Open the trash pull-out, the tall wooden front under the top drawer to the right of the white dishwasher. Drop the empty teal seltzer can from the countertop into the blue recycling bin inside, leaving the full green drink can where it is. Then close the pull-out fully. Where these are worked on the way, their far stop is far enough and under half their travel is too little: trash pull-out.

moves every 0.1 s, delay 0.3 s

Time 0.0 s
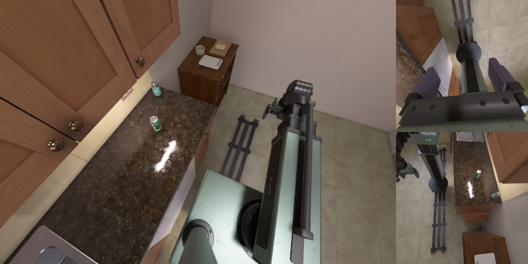C561 R589646349500600500591500459094e580597326

hold
R499500501501499500500
R498500501501497499500
R495500502502494499500
R493500504504491499500
R490500506506487498500
R488499507507484498500
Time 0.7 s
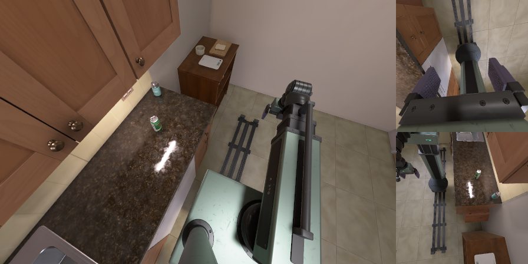C561 R588646350501600501593500462094e579597326

R487498507507484499500
R487498507507484499500
R486498508508483499500
R485498508508483500500
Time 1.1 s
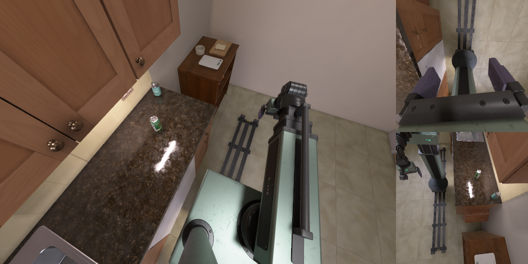C561 R584645352502599511598500482094e575597324

R486497507508483501500
R486497507508483501500
R485497507508483502500
R485496508507483502500
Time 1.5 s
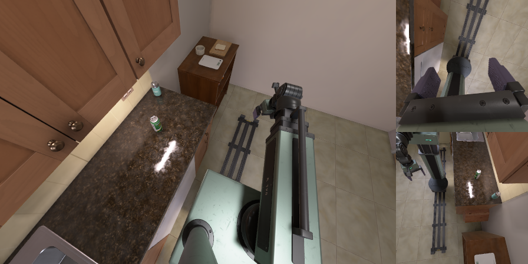C561 R578645356498598522600500508094e571597321

R486495507507483503500
R485495507507483503500
R485495507507483504500
R484495507507483504500
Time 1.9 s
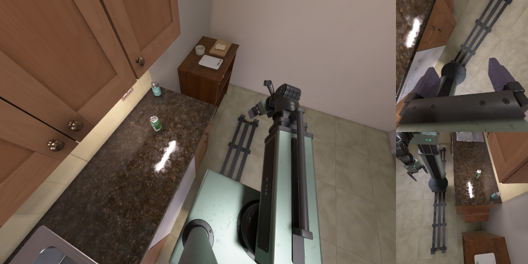C561 R571643359489594531594500534094e569597320

R485495506507483504500
R485494506506483505500
R485493506505483506500
R484493506505483506500
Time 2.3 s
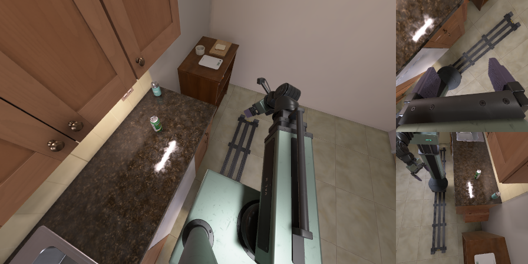C561 R564641362475590536582500558094e569597320

R484493505505483506500
R485493505505483506500
R487493505504485506500
R488494504503487506500
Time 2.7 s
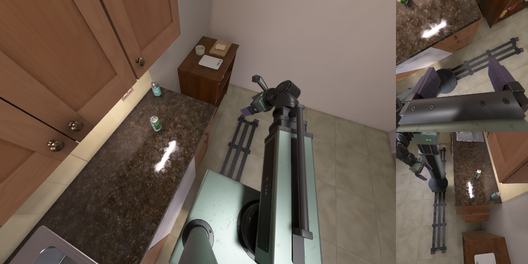C561 R557638365458584535564500577094e570597323

R491495503502490505500
R494497502501494503500
R497498501501497502500
R499499500
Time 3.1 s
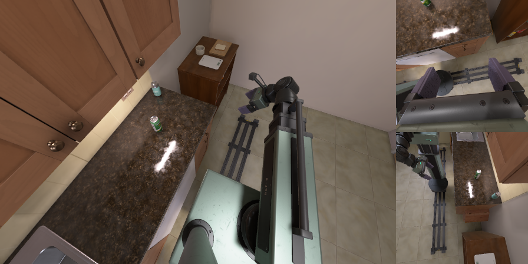C561 R551635366444578528545500589094e571597328

R500500500500500500500
hold
hold
R501501500
R501503500
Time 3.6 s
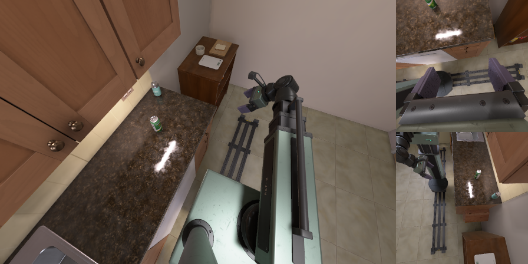C561 R550634367441577527541500591094e572597330

R500507500e500507500
R499510500e500510500
R500513500e500513500
R500516500e500517500
R500520500e500519500
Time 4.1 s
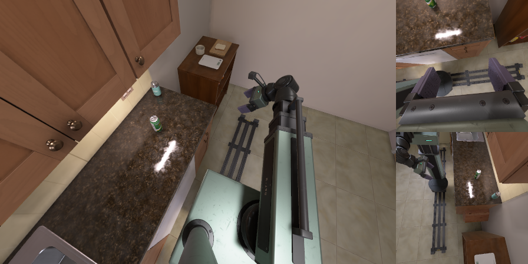C561 R550634367441577527541500591094e572597330

R500523500e500521500
R500525500e499522500
R500527500e498521501
R500527500e498521501
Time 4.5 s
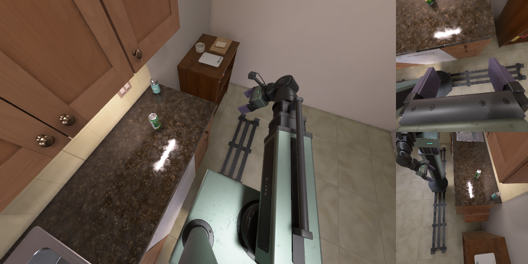C561 R550634367441577527541500591094e572597330

R500527500e499521501
R500527500e500521500
R500525500e500521500
R500525500e501521500
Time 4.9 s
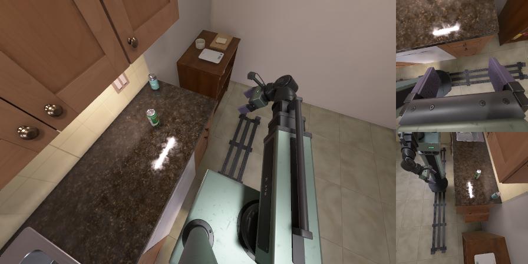C561 R550635367443578526541500591094e571597330

R501526500e500521500
R500526500e500521500
R500526500e500521500
R500526500e500521500
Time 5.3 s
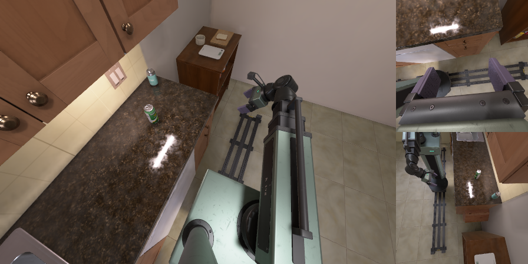C561 R550635367443578526541500591094e571597330

R500527500e500521500
R500525500e500521500
R500525500e500521500
R500526500e500521500
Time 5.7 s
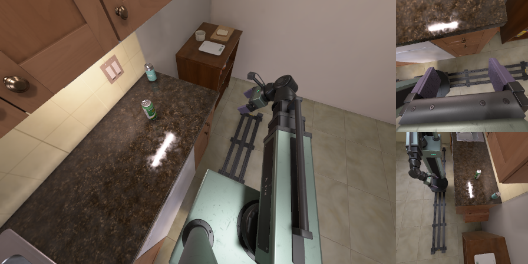C561 R550635367443578526541500591094e571597330

R500526500e500521500
R500527500e500521500
R500525500e500521500
R500525500e500521500
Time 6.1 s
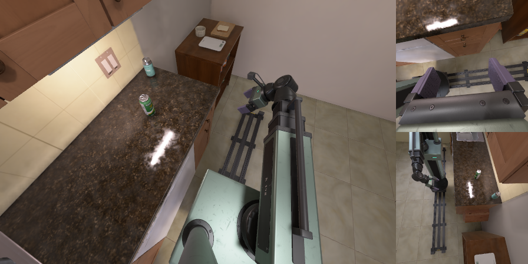C561 R550635367443578526541500591094e571597330

R500526500e500521500
R500526500e500521500
R500525500e500521500
R501526500e500521500
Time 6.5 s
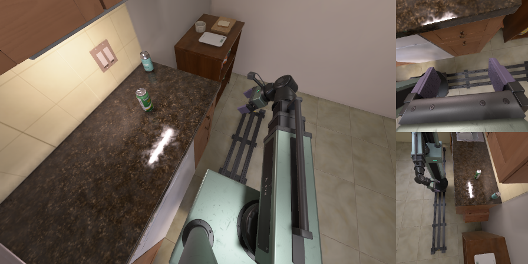C561 R550635367443578526541500591094e571597330

R500526500e500521500
R500526500e499521500
R500525500e500521500
R500526500e500521500
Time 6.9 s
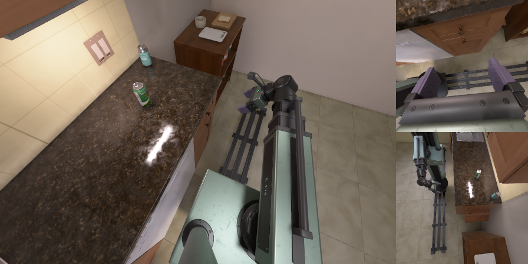C561 R550635367443578526541500591094e571597330

R500526500e500521500
R500526500e500521500
R500525500e500521500
R500526500e500521500
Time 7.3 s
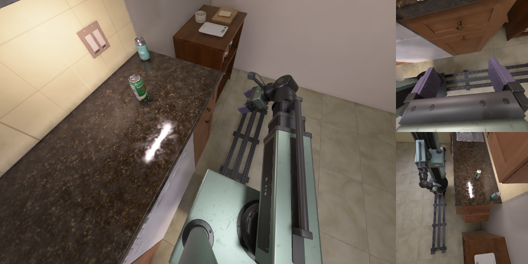C561 R550635367443578526541500591094e571597330

R500525500e500521500
R500524500e501521500
R500521500e502521499
R500516500e502518499
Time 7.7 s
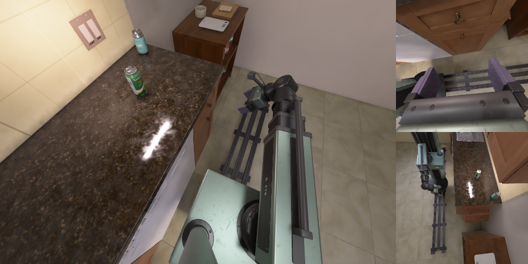C561 R550635367443578526541500591094e571597330

R500511500e501512500
R500507500e500507500
R500504500e500504500
hold
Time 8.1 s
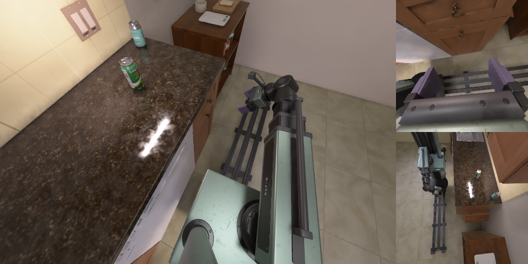C561 R550634367442577527541500591094e572597330

hold
hold
R500502500
R500507500e500507500
R500512500e500512500
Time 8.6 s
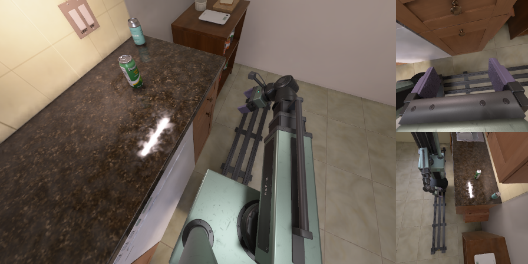C561 R550634367441577527541500591094e572597330

R500517500e500517500
R500522500e500520500
R500526500e499522501
R500528500e498522501
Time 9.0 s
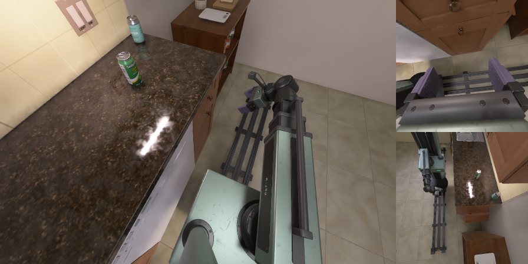C561 R550634367441577527541500591094e572596330

R500527500e499522501
R500526500e500521500
R500526500e500521500
R500526500e500521500
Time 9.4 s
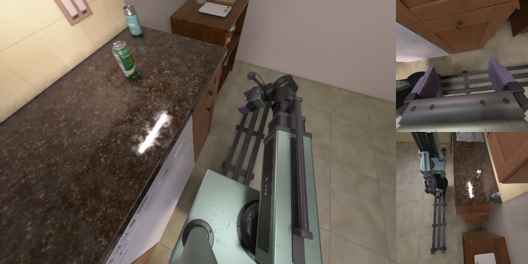C561 R550635367443578526541500591094e571596330

R500525500e500521500
R500525500e500521500
R501526500e500521500
R501526500e500521500
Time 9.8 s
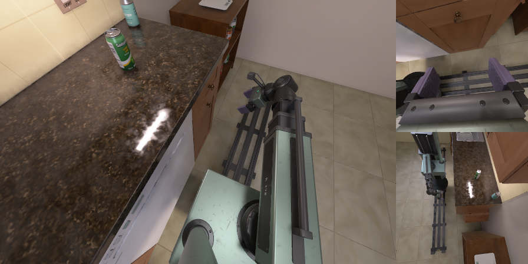C561 R550635367443578526541500591094e571596330

R500526500e499521500
R500525500e500521500
R500526500e500521500
R500525500e500521500
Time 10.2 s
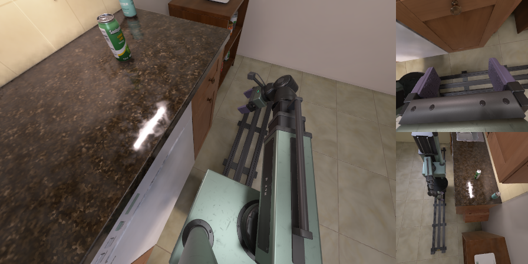C561 R550635367443578526541500591094e571596330

R500526500e500521500
R500525500e500521500
R500523500e500521500
R500519500e502521499
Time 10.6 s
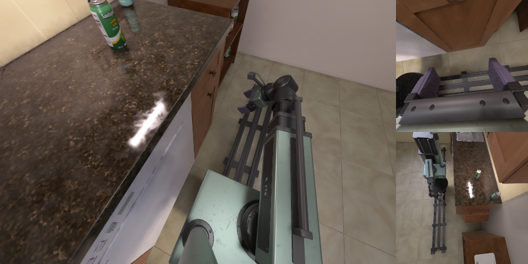C561 R550635367443578526541500591094e571596330

R500512500e501514499
R500505500e500505500
hold
hold
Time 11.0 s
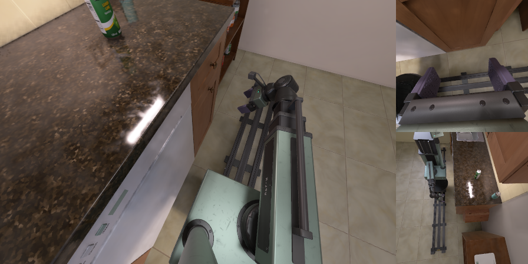C561 R550634367442577527541500591094e572596330

R495499502500500500460
R488499505500500501460
R480499509501500501460
R473498513501500501500
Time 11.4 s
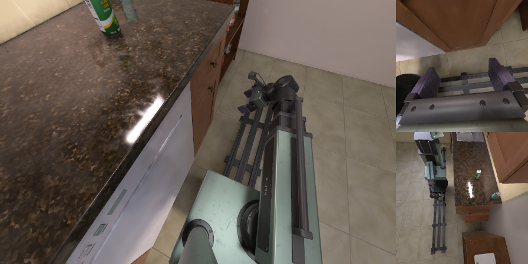C561 R550634367441577527541500591094e572597330

R464498517501500502463
R458497519501500503500
R456497520501500503500
R458497519501500503500
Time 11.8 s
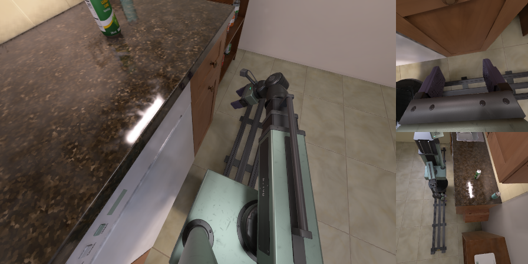C561 R540634372440575527541500591067e565597333

R464497516
R472497513501500502500
R480498509
R487498506501500501500
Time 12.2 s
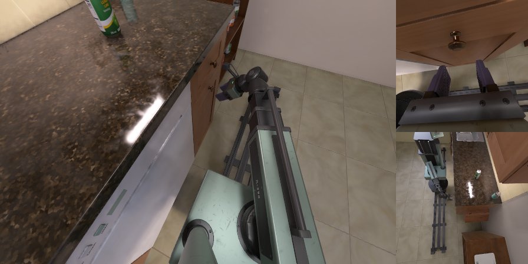C561 R521633380438573528541500591051e552597341

R494499503
hold
R500500500500500500460
R500500500500500500460
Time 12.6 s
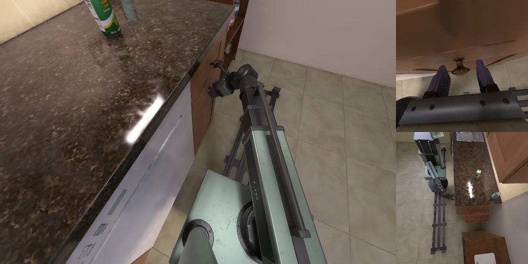C561 R513632384437572529541500591051e544597345

R500500500500500500460
R500500500500500500460
R500500500500500500469
hold
hold
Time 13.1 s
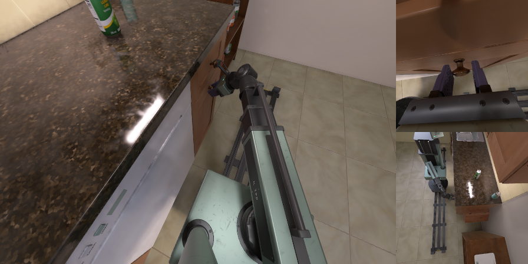C561 R513632384437572529541500591031e544597345

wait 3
R505500498
R511500495
R521500490
R530500486
R540500482500500500500
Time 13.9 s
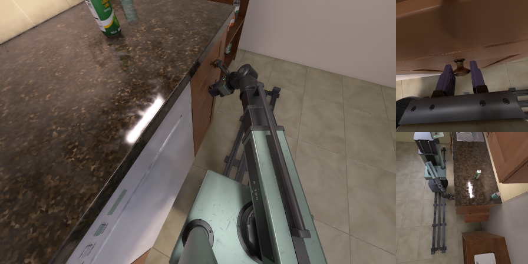C561 R514632383436572529541500591031e545597344

R547500479
R551500477
R549500478
R548500479
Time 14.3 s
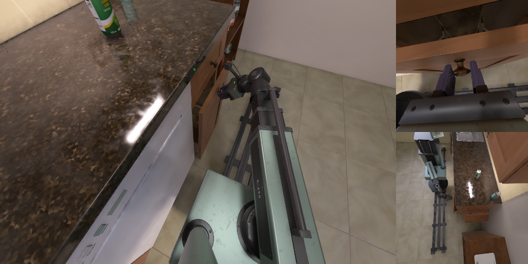C561 R527632377436571528540500592031e553597340

R548500479
R549500479
R549500478
R548500479
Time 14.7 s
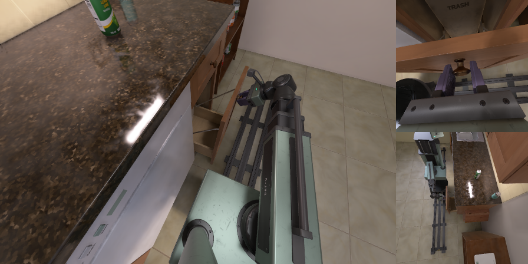C561 R549632367436571527539500592031e571597331

R548500479
R548500479
R549500478
R548500479
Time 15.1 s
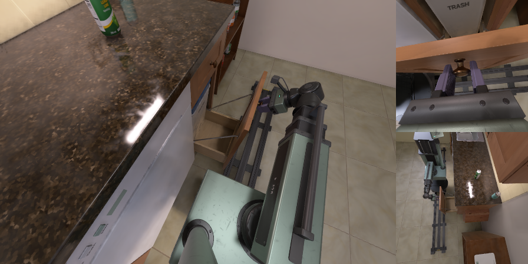C561 R570632358436571527539500592031e588597323

R548500479
R547500479
R544500480
R537500484
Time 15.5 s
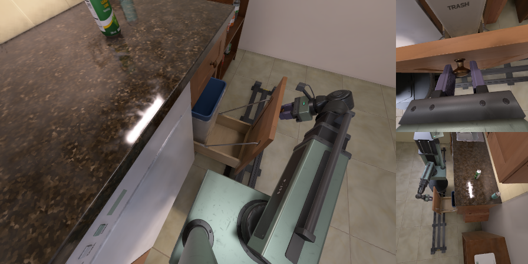C561 R592632348436572527539500592031e605597316

R529500487
R520500491
R513500494
R507500497
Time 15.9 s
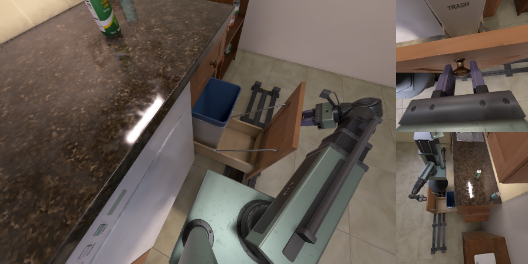C561 R610632340436572528539500592031e621597310

hold
hold
R500500500500502500517
hold
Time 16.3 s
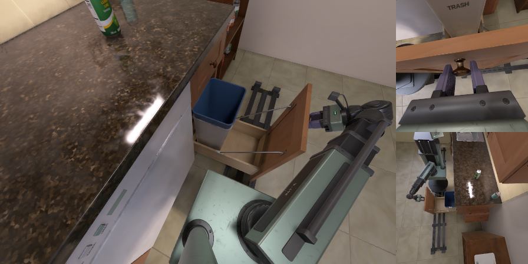C561 R615632338436572528539500592031e627597308

hold
hold
R501500500500501500521
R505500498
R509500496
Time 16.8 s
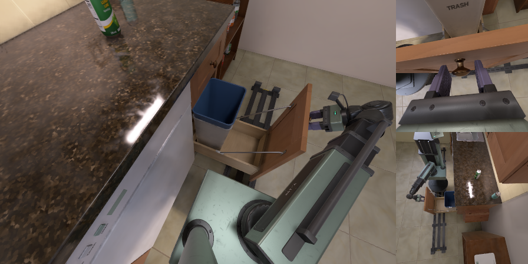C561 R615632338436572528540500592048e627597308

R507500497
hold
hold
R500500500
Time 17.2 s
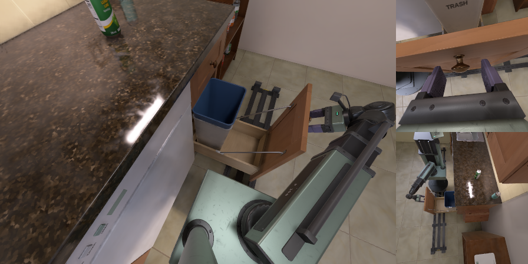C561 R617632337436572529541500591069e628597307

R500498500
R500494500e500494500
R500490500e500490500
R500486500e500486500
R500482500e500482500
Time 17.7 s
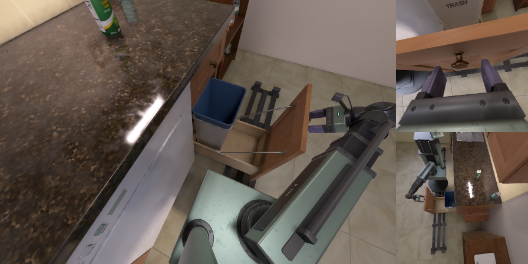C561 R617632337436572529541500591069e629597307

R500478500e501480499
R500475500e501479499
R500472500e502478499
R500473500e502479499
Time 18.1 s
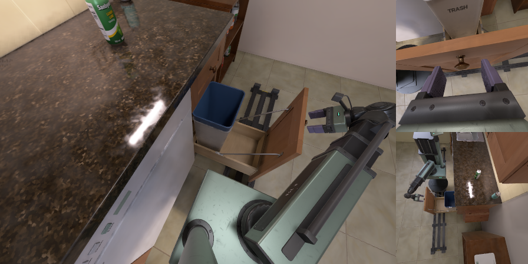C561 R617632337436572529541500591069e629598307

R500474500e501479499
R500473500e501479499
R500474500e501479499
R500475500e500479500
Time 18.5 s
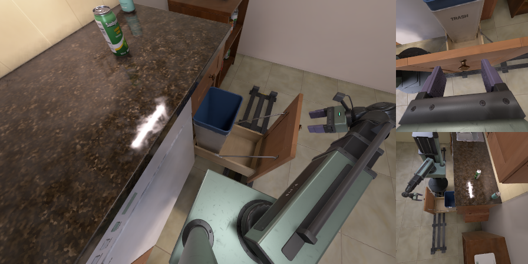C561 R617631337435570529541500591069e629598307

R500475500e500479500
R500474500e500479500
R500474500e500479499
R500475500e500479499
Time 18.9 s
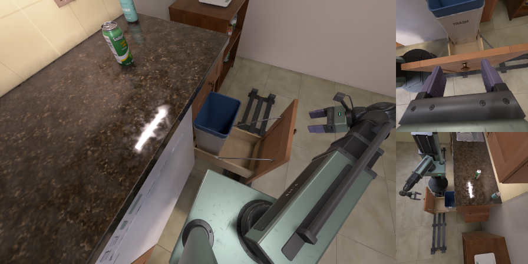C561 R617631337435570529541500591069e630598307

R500474500e500479500
R500474500e500479500
R500474500e500479500
R500475500e500479500
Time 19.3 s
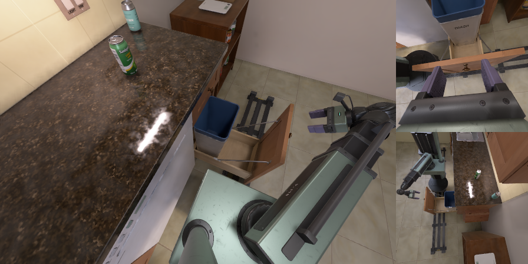C561 R617631337435570529541500591069e630598307

R500474500e500479499
R500474500e500479499
R500474500e500479499
R500474500e500479500
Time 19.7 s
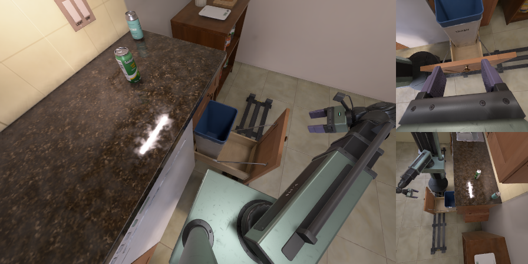C561 R618631337435570529541500591069e630598307

R500475500e500479500
R500475500e500479500
R500474500e500479500
R500475500e500479500
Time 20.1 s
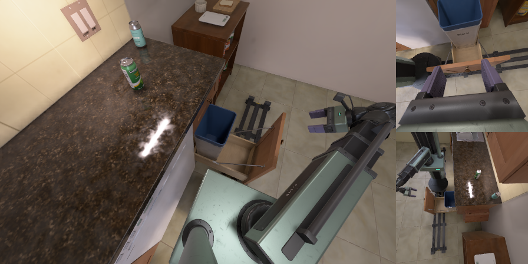C561 R618631337435570529541500591069e630598307

R500476500e499479500
R499479500e498479500
R499484500e498482500
R500489500e499488500
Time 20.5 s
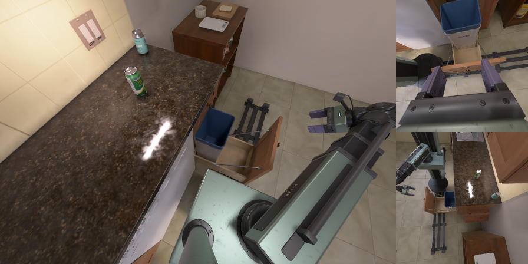C561 R618631337435570529541500591069e630598307

R501494500e500494500
hold
hold
R494500503
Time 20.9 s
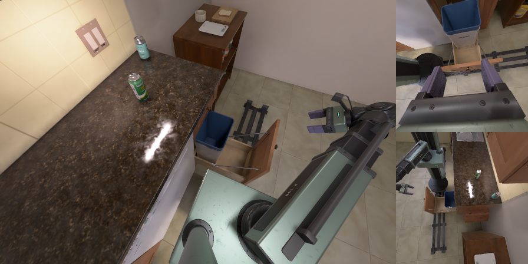C561 R617632337436572529541500591069e629597307

R487499507500501501500
R479499512501502501500
R471498516501502501500
R461498521501503502500
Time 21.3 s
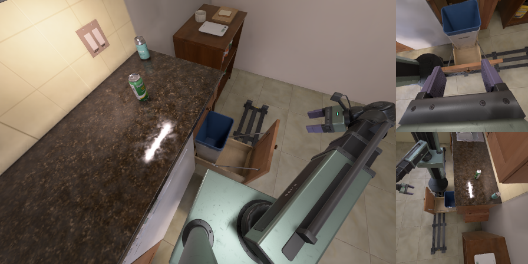C561 R616632338436571529541500591069e628597307

R455497525501504502500
R452497526501504502500
R452497526501504502500
R452497527502504502500
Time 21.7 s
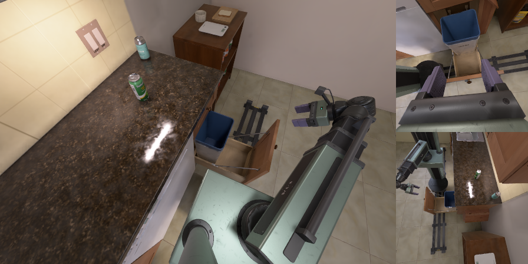C561 R601631346436570532545500589069e617597311

R452496527502504503500
R452496527502504503500
R452497527502504502500
R452497527502503502500
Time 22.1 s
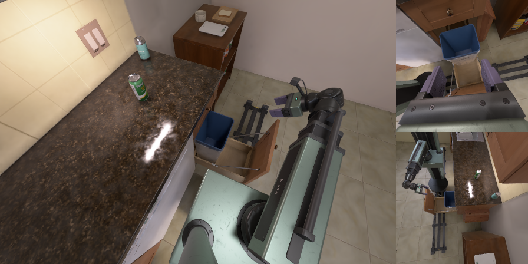C561 R580630357436568537550500587069e599597318

R452496526502503503500
R452496526502504503500
R452497527502504502500
R452497527502504502500
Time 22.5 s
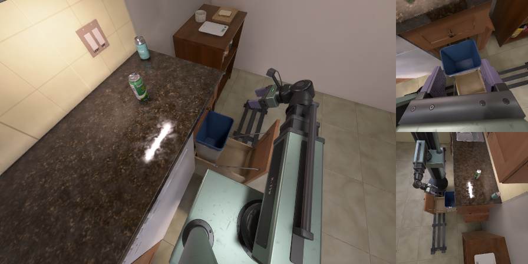C561 R558629369436565541554500584069e582597325

R452496527502504503500
R452496527502504503500
R452497527502504502500
R452497527502504502500
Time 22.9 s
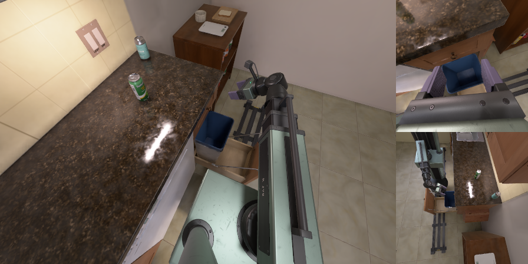C561 R537627381437562547559500580069e565597333

R452496527502503503500
R452496527502503503500
R452497527502504502500
R452497527502504502500
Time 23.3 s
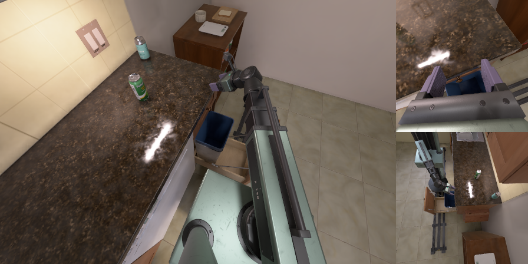C561 R516626393438560551564500577069e548597342

R452496527502504502500
R452496527502504502500
R452496528502504502500
R452496528502503502500
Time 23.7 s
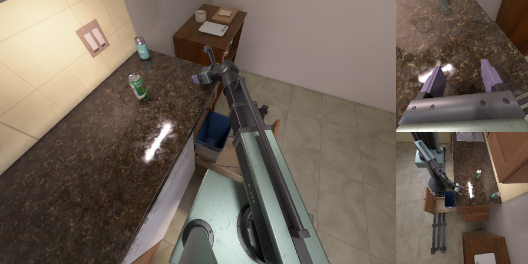C561 R494625405440557556568500573069e530597351

R452496527502503502500
R452497527502504502500
R452497527502504502500
R452496527502504502500
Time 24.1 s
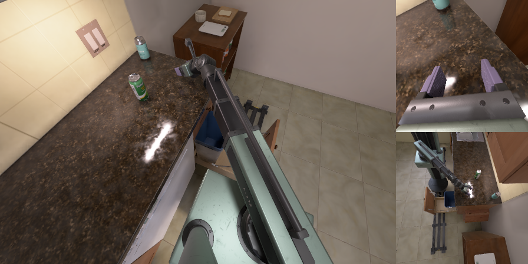C561 R473623417441554561572500569069e511597362

R452496528502504501500
R453496528502503501500
R454496526502503502500
R459497523502503501500
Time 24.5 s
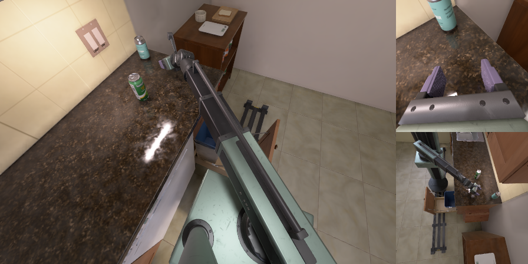C561 R452622428444550566576500565069e491597372

R466497519502503501500
R476498514
R485499508501501501500
R493499504
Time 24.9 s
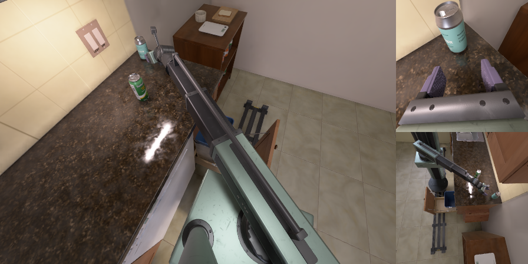C561 R433620439446548569579500561069e472597382

hold
hold
hold
hold
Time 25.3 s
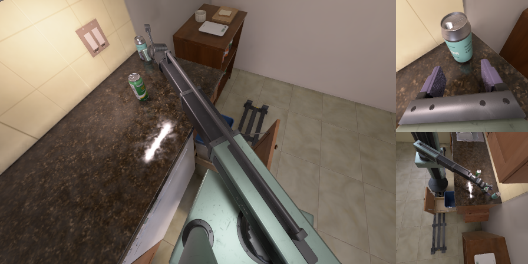C561 R427620442447547571580500560069e465597386

hold
R501500500
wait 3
R497500503
R494500508
R490500514
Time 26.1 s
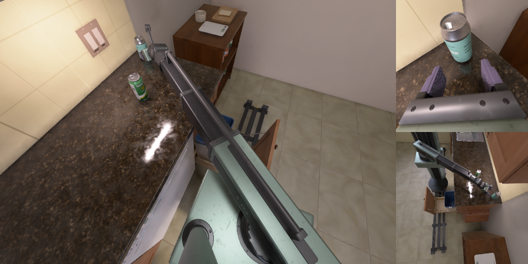C561 R427620442447546571580500560069e465597386

R486500518
R482500523
R481499526
R483499523
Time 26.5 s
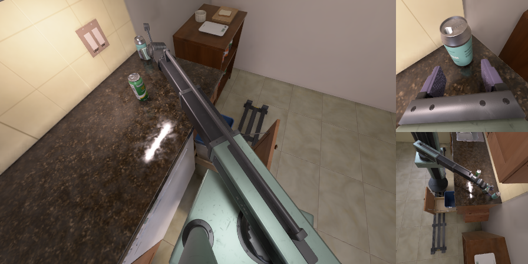C561 R424620446447547571580500560069e462597389

R486500518
R490500512
R493500508
R497499504
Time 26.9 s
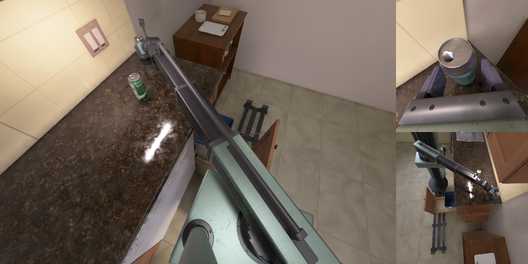C561 R417620456447546571580500560069e455597400

hold
hold
R500500500500500500496
hold
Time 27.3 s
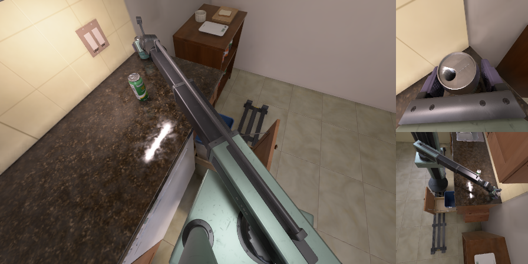C561 R413620460447546571580500560069e452597404

hold
R500500500500500500496
hold
R500500500500500500496
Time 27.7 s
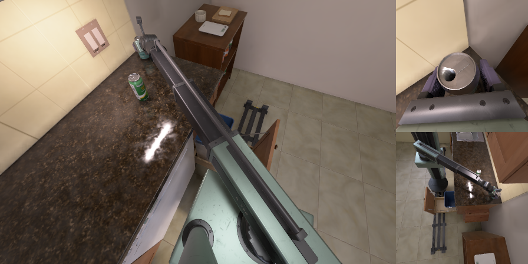C561 R413620460447546571580500560065e452597404

hold
R500500500500500500496
hold
hold
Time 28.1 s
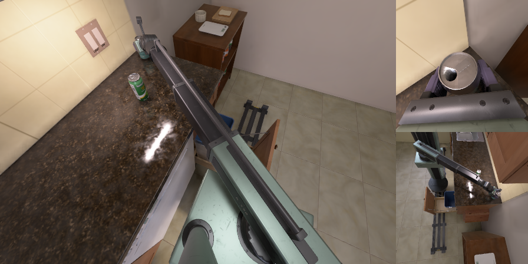C561 R413620460447546571580500560058e452597404

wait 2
R500497500501500501506
R501493499503500502500
R505488496506499504500
R512484491508499506500
R524486482507497506500
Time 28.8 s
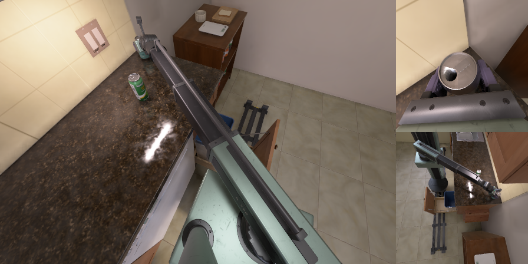C561 R413619460447545571580500560057e452597404

R536490474505495504500
R542493470504495503500
R541496469502495502500
R541498469501494501500
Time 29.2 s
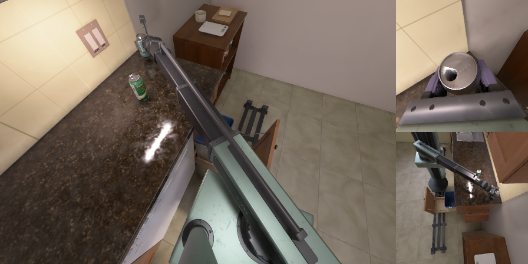C561 R419614456442535574579500562056e460597398

R542499469501494501500
R542499469501494501500
R542500470500494500500
R542500469500494500500
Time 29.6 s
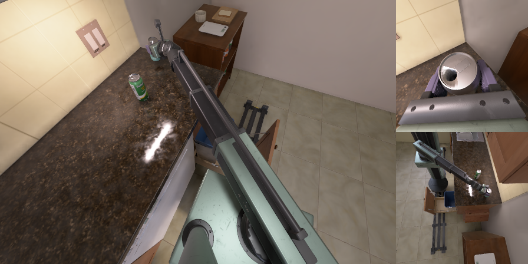C561 R438612442435530570573500568056e480597385

R542500469500494500500
R542500469500494500500
R542501469499494500500
R542501469499494499500
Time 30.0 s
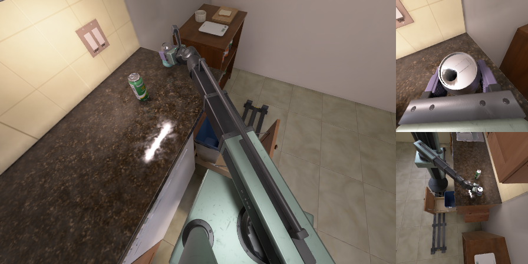C561 R457611428429529564567500574056e499597373

R542501470500494499500
R542502470499494499500
R543503469499494499500
R543503469499495498500
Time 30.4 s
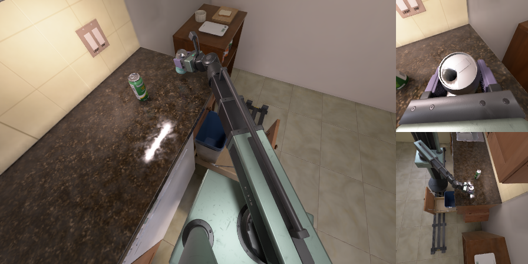C561 R475611414423529557560500580056e518597362

R543504469498495498500
R542505469498494497500
R542506469498494496500
R542509470497494495500
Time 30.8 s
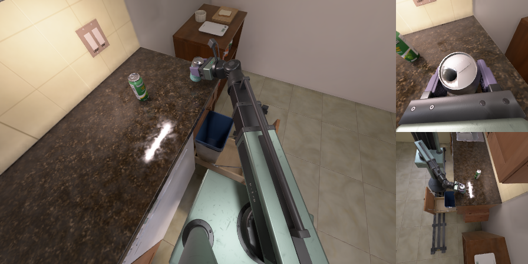C561 R494611400419530551553499585056e536597350

R541513471495494493500
R533520476494496489500
R524525483493497485500
R515524491493498485500
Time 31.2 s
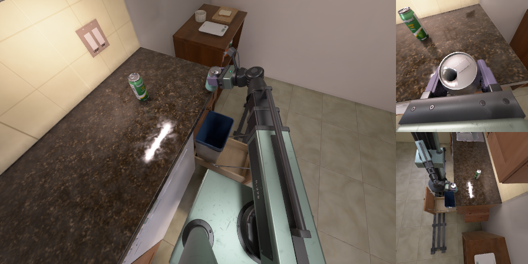C561 R513614386417534543545499589056e552597340

R508520497493500488500
R503514499495500491500
R502509499497500494500
R501505500
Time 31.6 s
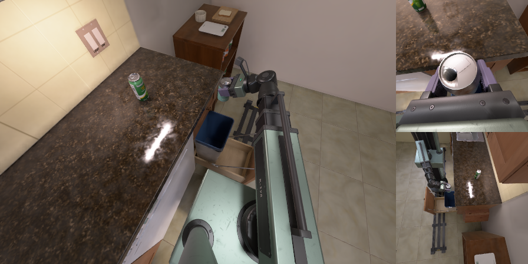C561 R524622378422552535541499591056e559597336

hold
R500501500500500499500
hold
hold
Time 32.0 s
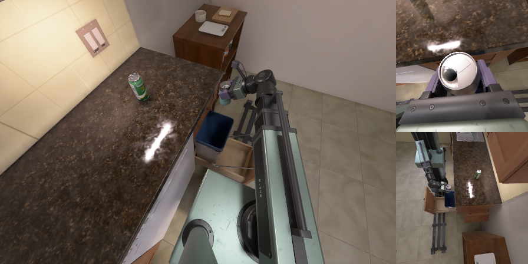C561 R525627377428561533541500591056e557597337

R500502500
R500506500e500506500
R500511500e501511500
R500515500e501515500
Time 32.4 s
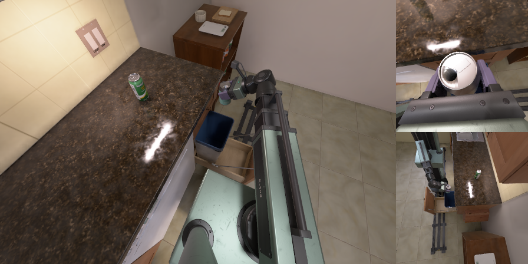C561 R525627377428561533541500591056e557597337

R500519500e500518501
R500523500e500521501
R500527500e499522501
R500528500e499521502
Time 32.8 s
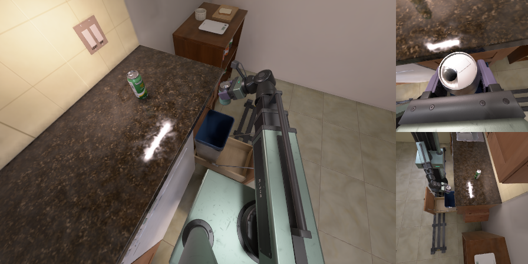C561 R525627377428561533541500591056e557597337

R500527500e499521501
R500525500e500521501
R500525500e500521501
R501525500e500521501
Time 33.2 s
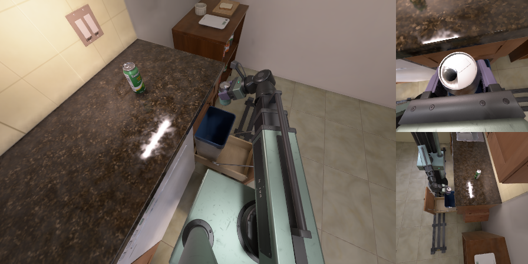C561 R525628377429563532541500591056e557597337

R501525500e500521501
R500525500e500521501
R500525500e500521501
R500525500e500521501
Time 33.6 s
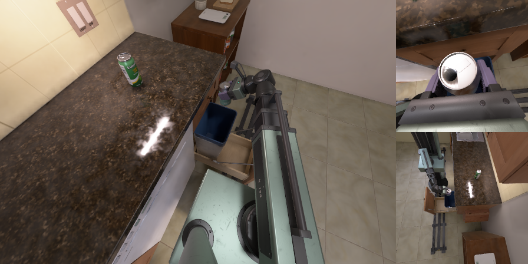C561 R525628377429563532541500591056e557597337

R500525500e500521501
R500526500e499521501
R500526500e500521501
R500525500e500521501
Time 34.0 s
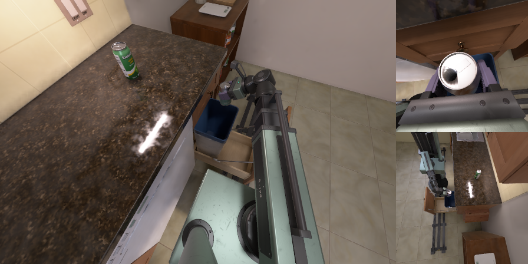C561 R525628377429563532541500591056e557597337

R500525500e500521501
R500525500e500521501
R500525500e500521501
R500525500e500521501
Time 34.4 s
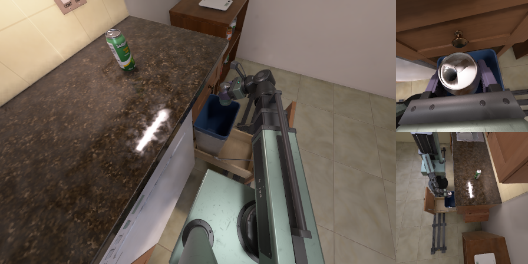C561 R525628377429563532541500591056e557597337

R500525500e500521501
R500524500e500521501
R500522500e501521500
R500519500e502521500
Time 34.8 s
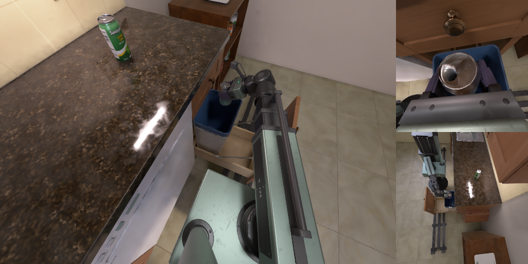C561 R525628377429563532541500591056e557597337

R500514500e501516500
R500508500e500508500
hold
hold
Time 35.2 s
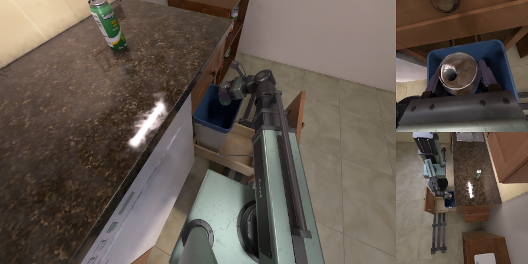C561 R525627377428562533541500591056e557597337

hold
hold
R500500500500500500537
hold
hold
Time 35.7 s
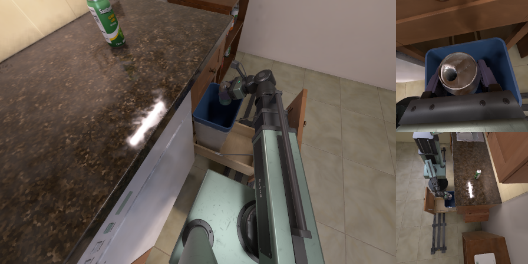C561 R525627377428561533541500591056e557597337

hold
hold
hold
hold
hold
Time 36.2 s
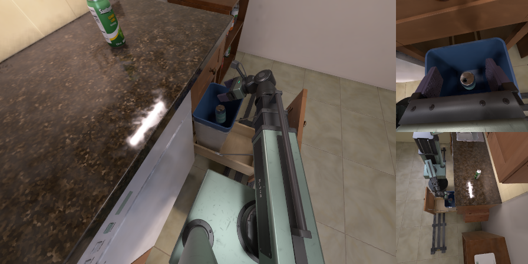C561 R525627377428561533541500591091e557597337

hold
hold
hold
hold
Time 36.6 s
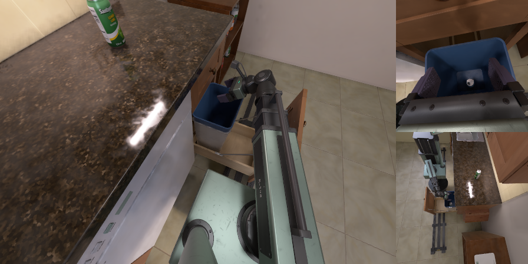C561 R525627377428561533541500591093e557597337

R505497498501500502500
R511494495502500504500
R519489492503500507500
R526485489504500510500
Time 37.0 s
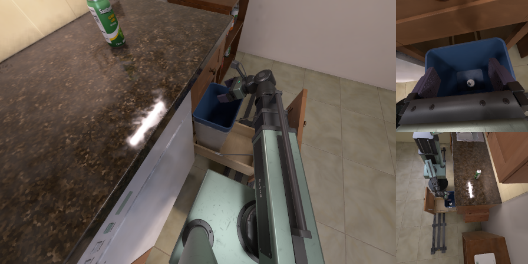C561 R525627377428561533541500591093e557597337

R534479485505500513500
R539475483507500515500
R542473482507500516500
R543472481507500516500
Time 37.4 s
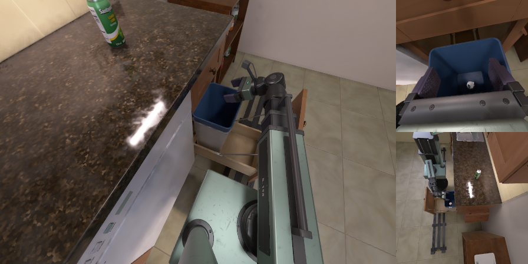C561 R534622374422552535541500591093e566597332

R543472481507500515500
R543473481507500515500
R544474481507499514500
R545476481506499513500
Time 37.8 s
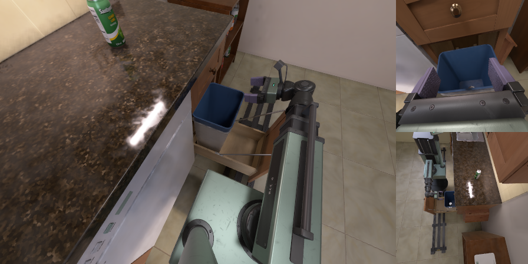C561 R552611366413529540541500591093e584597324

R546479480505500511500
R547484479504500509500
R548491479
R549500479500499500500
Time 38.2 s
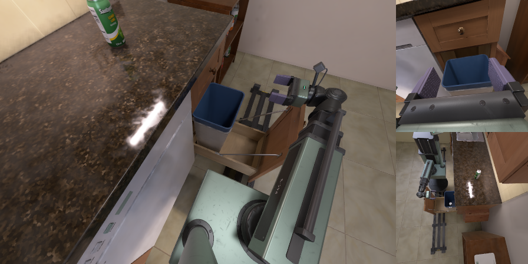C561 R572600357409506541541500591093e601597317

R544508480498500496500
R526508489497500496500
R508504497
hold
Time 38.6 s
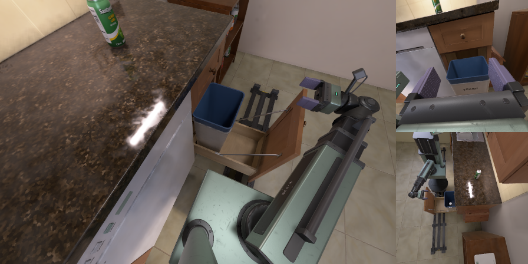C561 R593596347409499541541499591093e619597310

hold
hold
R502504500500500498500
R505508499499501496500
R508514497497502493500
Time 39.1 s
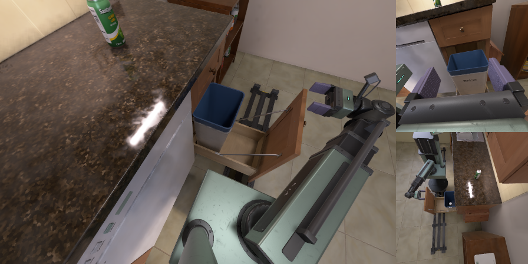C561 R600598344409503541541500591093e625597308

R510519496495502490500
R513525495493503487500
R516529494492504484500
R517530493492503483500
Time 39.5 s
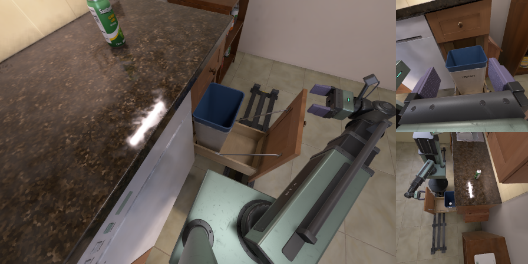C561 R602602344410510542543499590093e626597307

R517530493491502483500
R517530492491502483500
R516529492491500483500
R515527493491498483500
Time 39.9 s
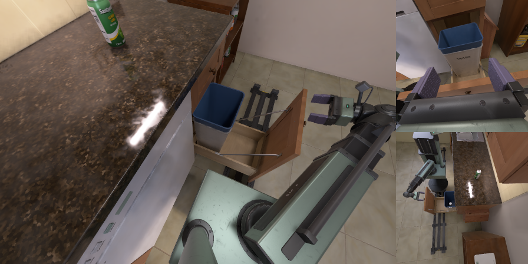C561 R608613341417534544547499588093e629597304

R514525494491497484500
R510522495492496485500
R504518498494496487500
R496513502495497490500
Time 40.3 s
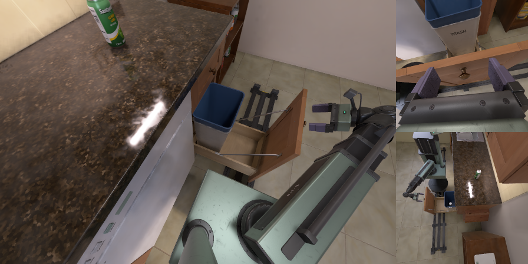C561 R616626338429559538547499588093e631597304

R488509505497498493500
R482505507498500496500
R478502510499500498500
R470501514
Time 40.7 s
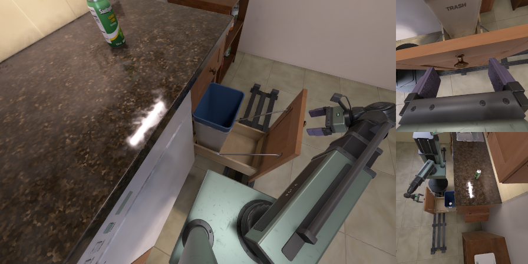C561 R617633337440575528542500591093e628597308

R461501517
R455501520
R452500522500500500500
R450500523
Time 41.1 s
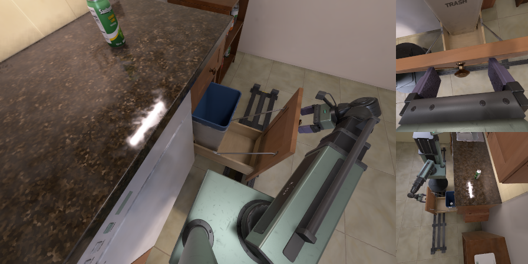C561 R608635341443578526541500591093e618597311

R450500522
R450499522
R450499522
R451499523
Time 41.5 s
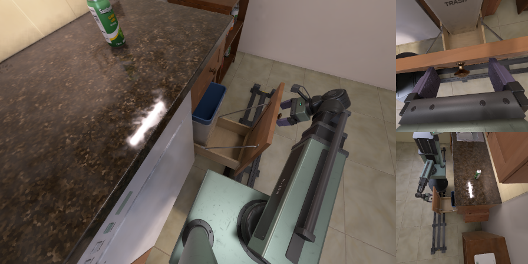C561 R587635351443578526541500591093e600597318

R451499523
R451499523
R451499523
R450499523
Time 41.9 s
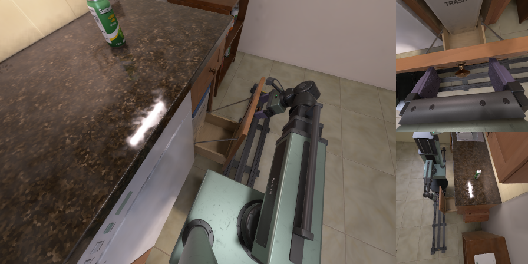C561 R565635361443578526541500591093e582597325

R450499522
R451499522
R453499522
R459500519
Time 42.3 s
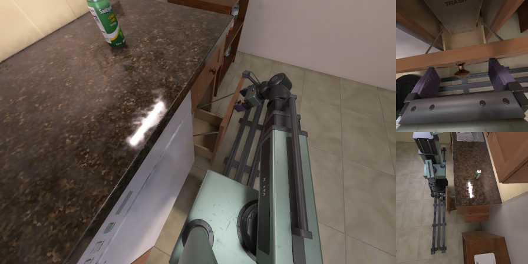C561 R543635371443578526541500591093e565597334

R467500516
R475499512
R480499510
R484499509
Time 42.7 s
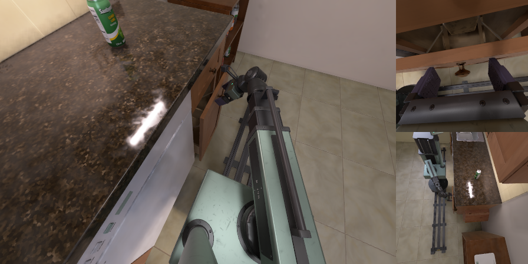C561 R523635379444578526541500591093e549597342

R488499507
R493499504
hold
hold
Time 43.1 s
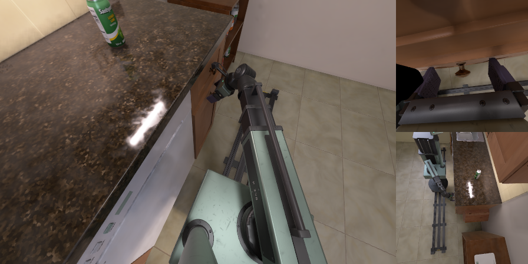C561 R514635383444578526541500591093e542597346

R505500499
R511500496
R520500491
R527500488
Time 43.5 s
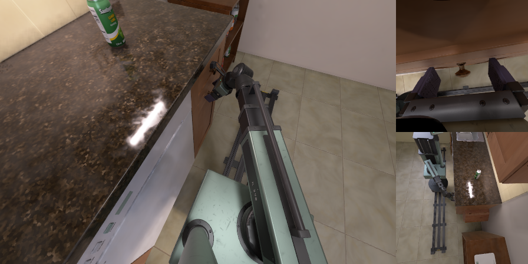C561 R512635384443578526541500591093e541597346

R529500487
R528500487
R522501490
R514501494
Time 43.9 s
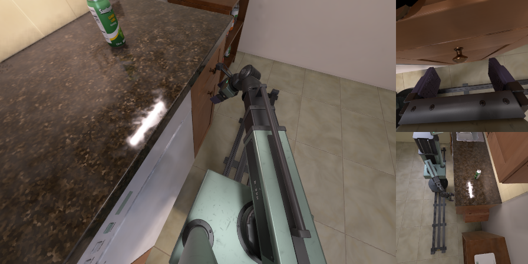C561 R521635381443578526541500591093e548597343

R506501497
hold
hold
hold
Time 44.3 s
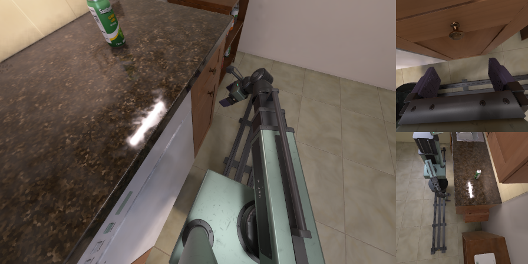C561 R530635376443578526541500591093e555597339

R500500500
hold
hold
hold
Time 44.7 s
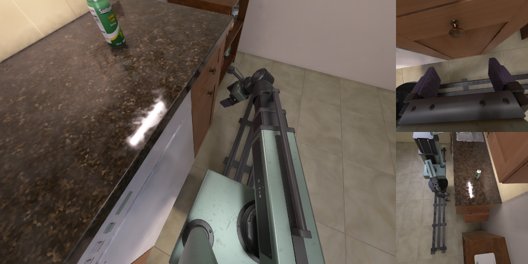C561 R531635376443578526541500591093e556597338

hold
hold
hold
hold
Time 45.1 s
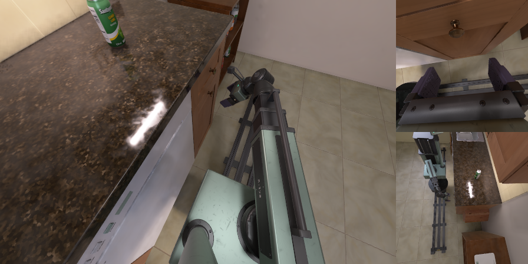C561 R531635376443578526541500591093e556597338

done
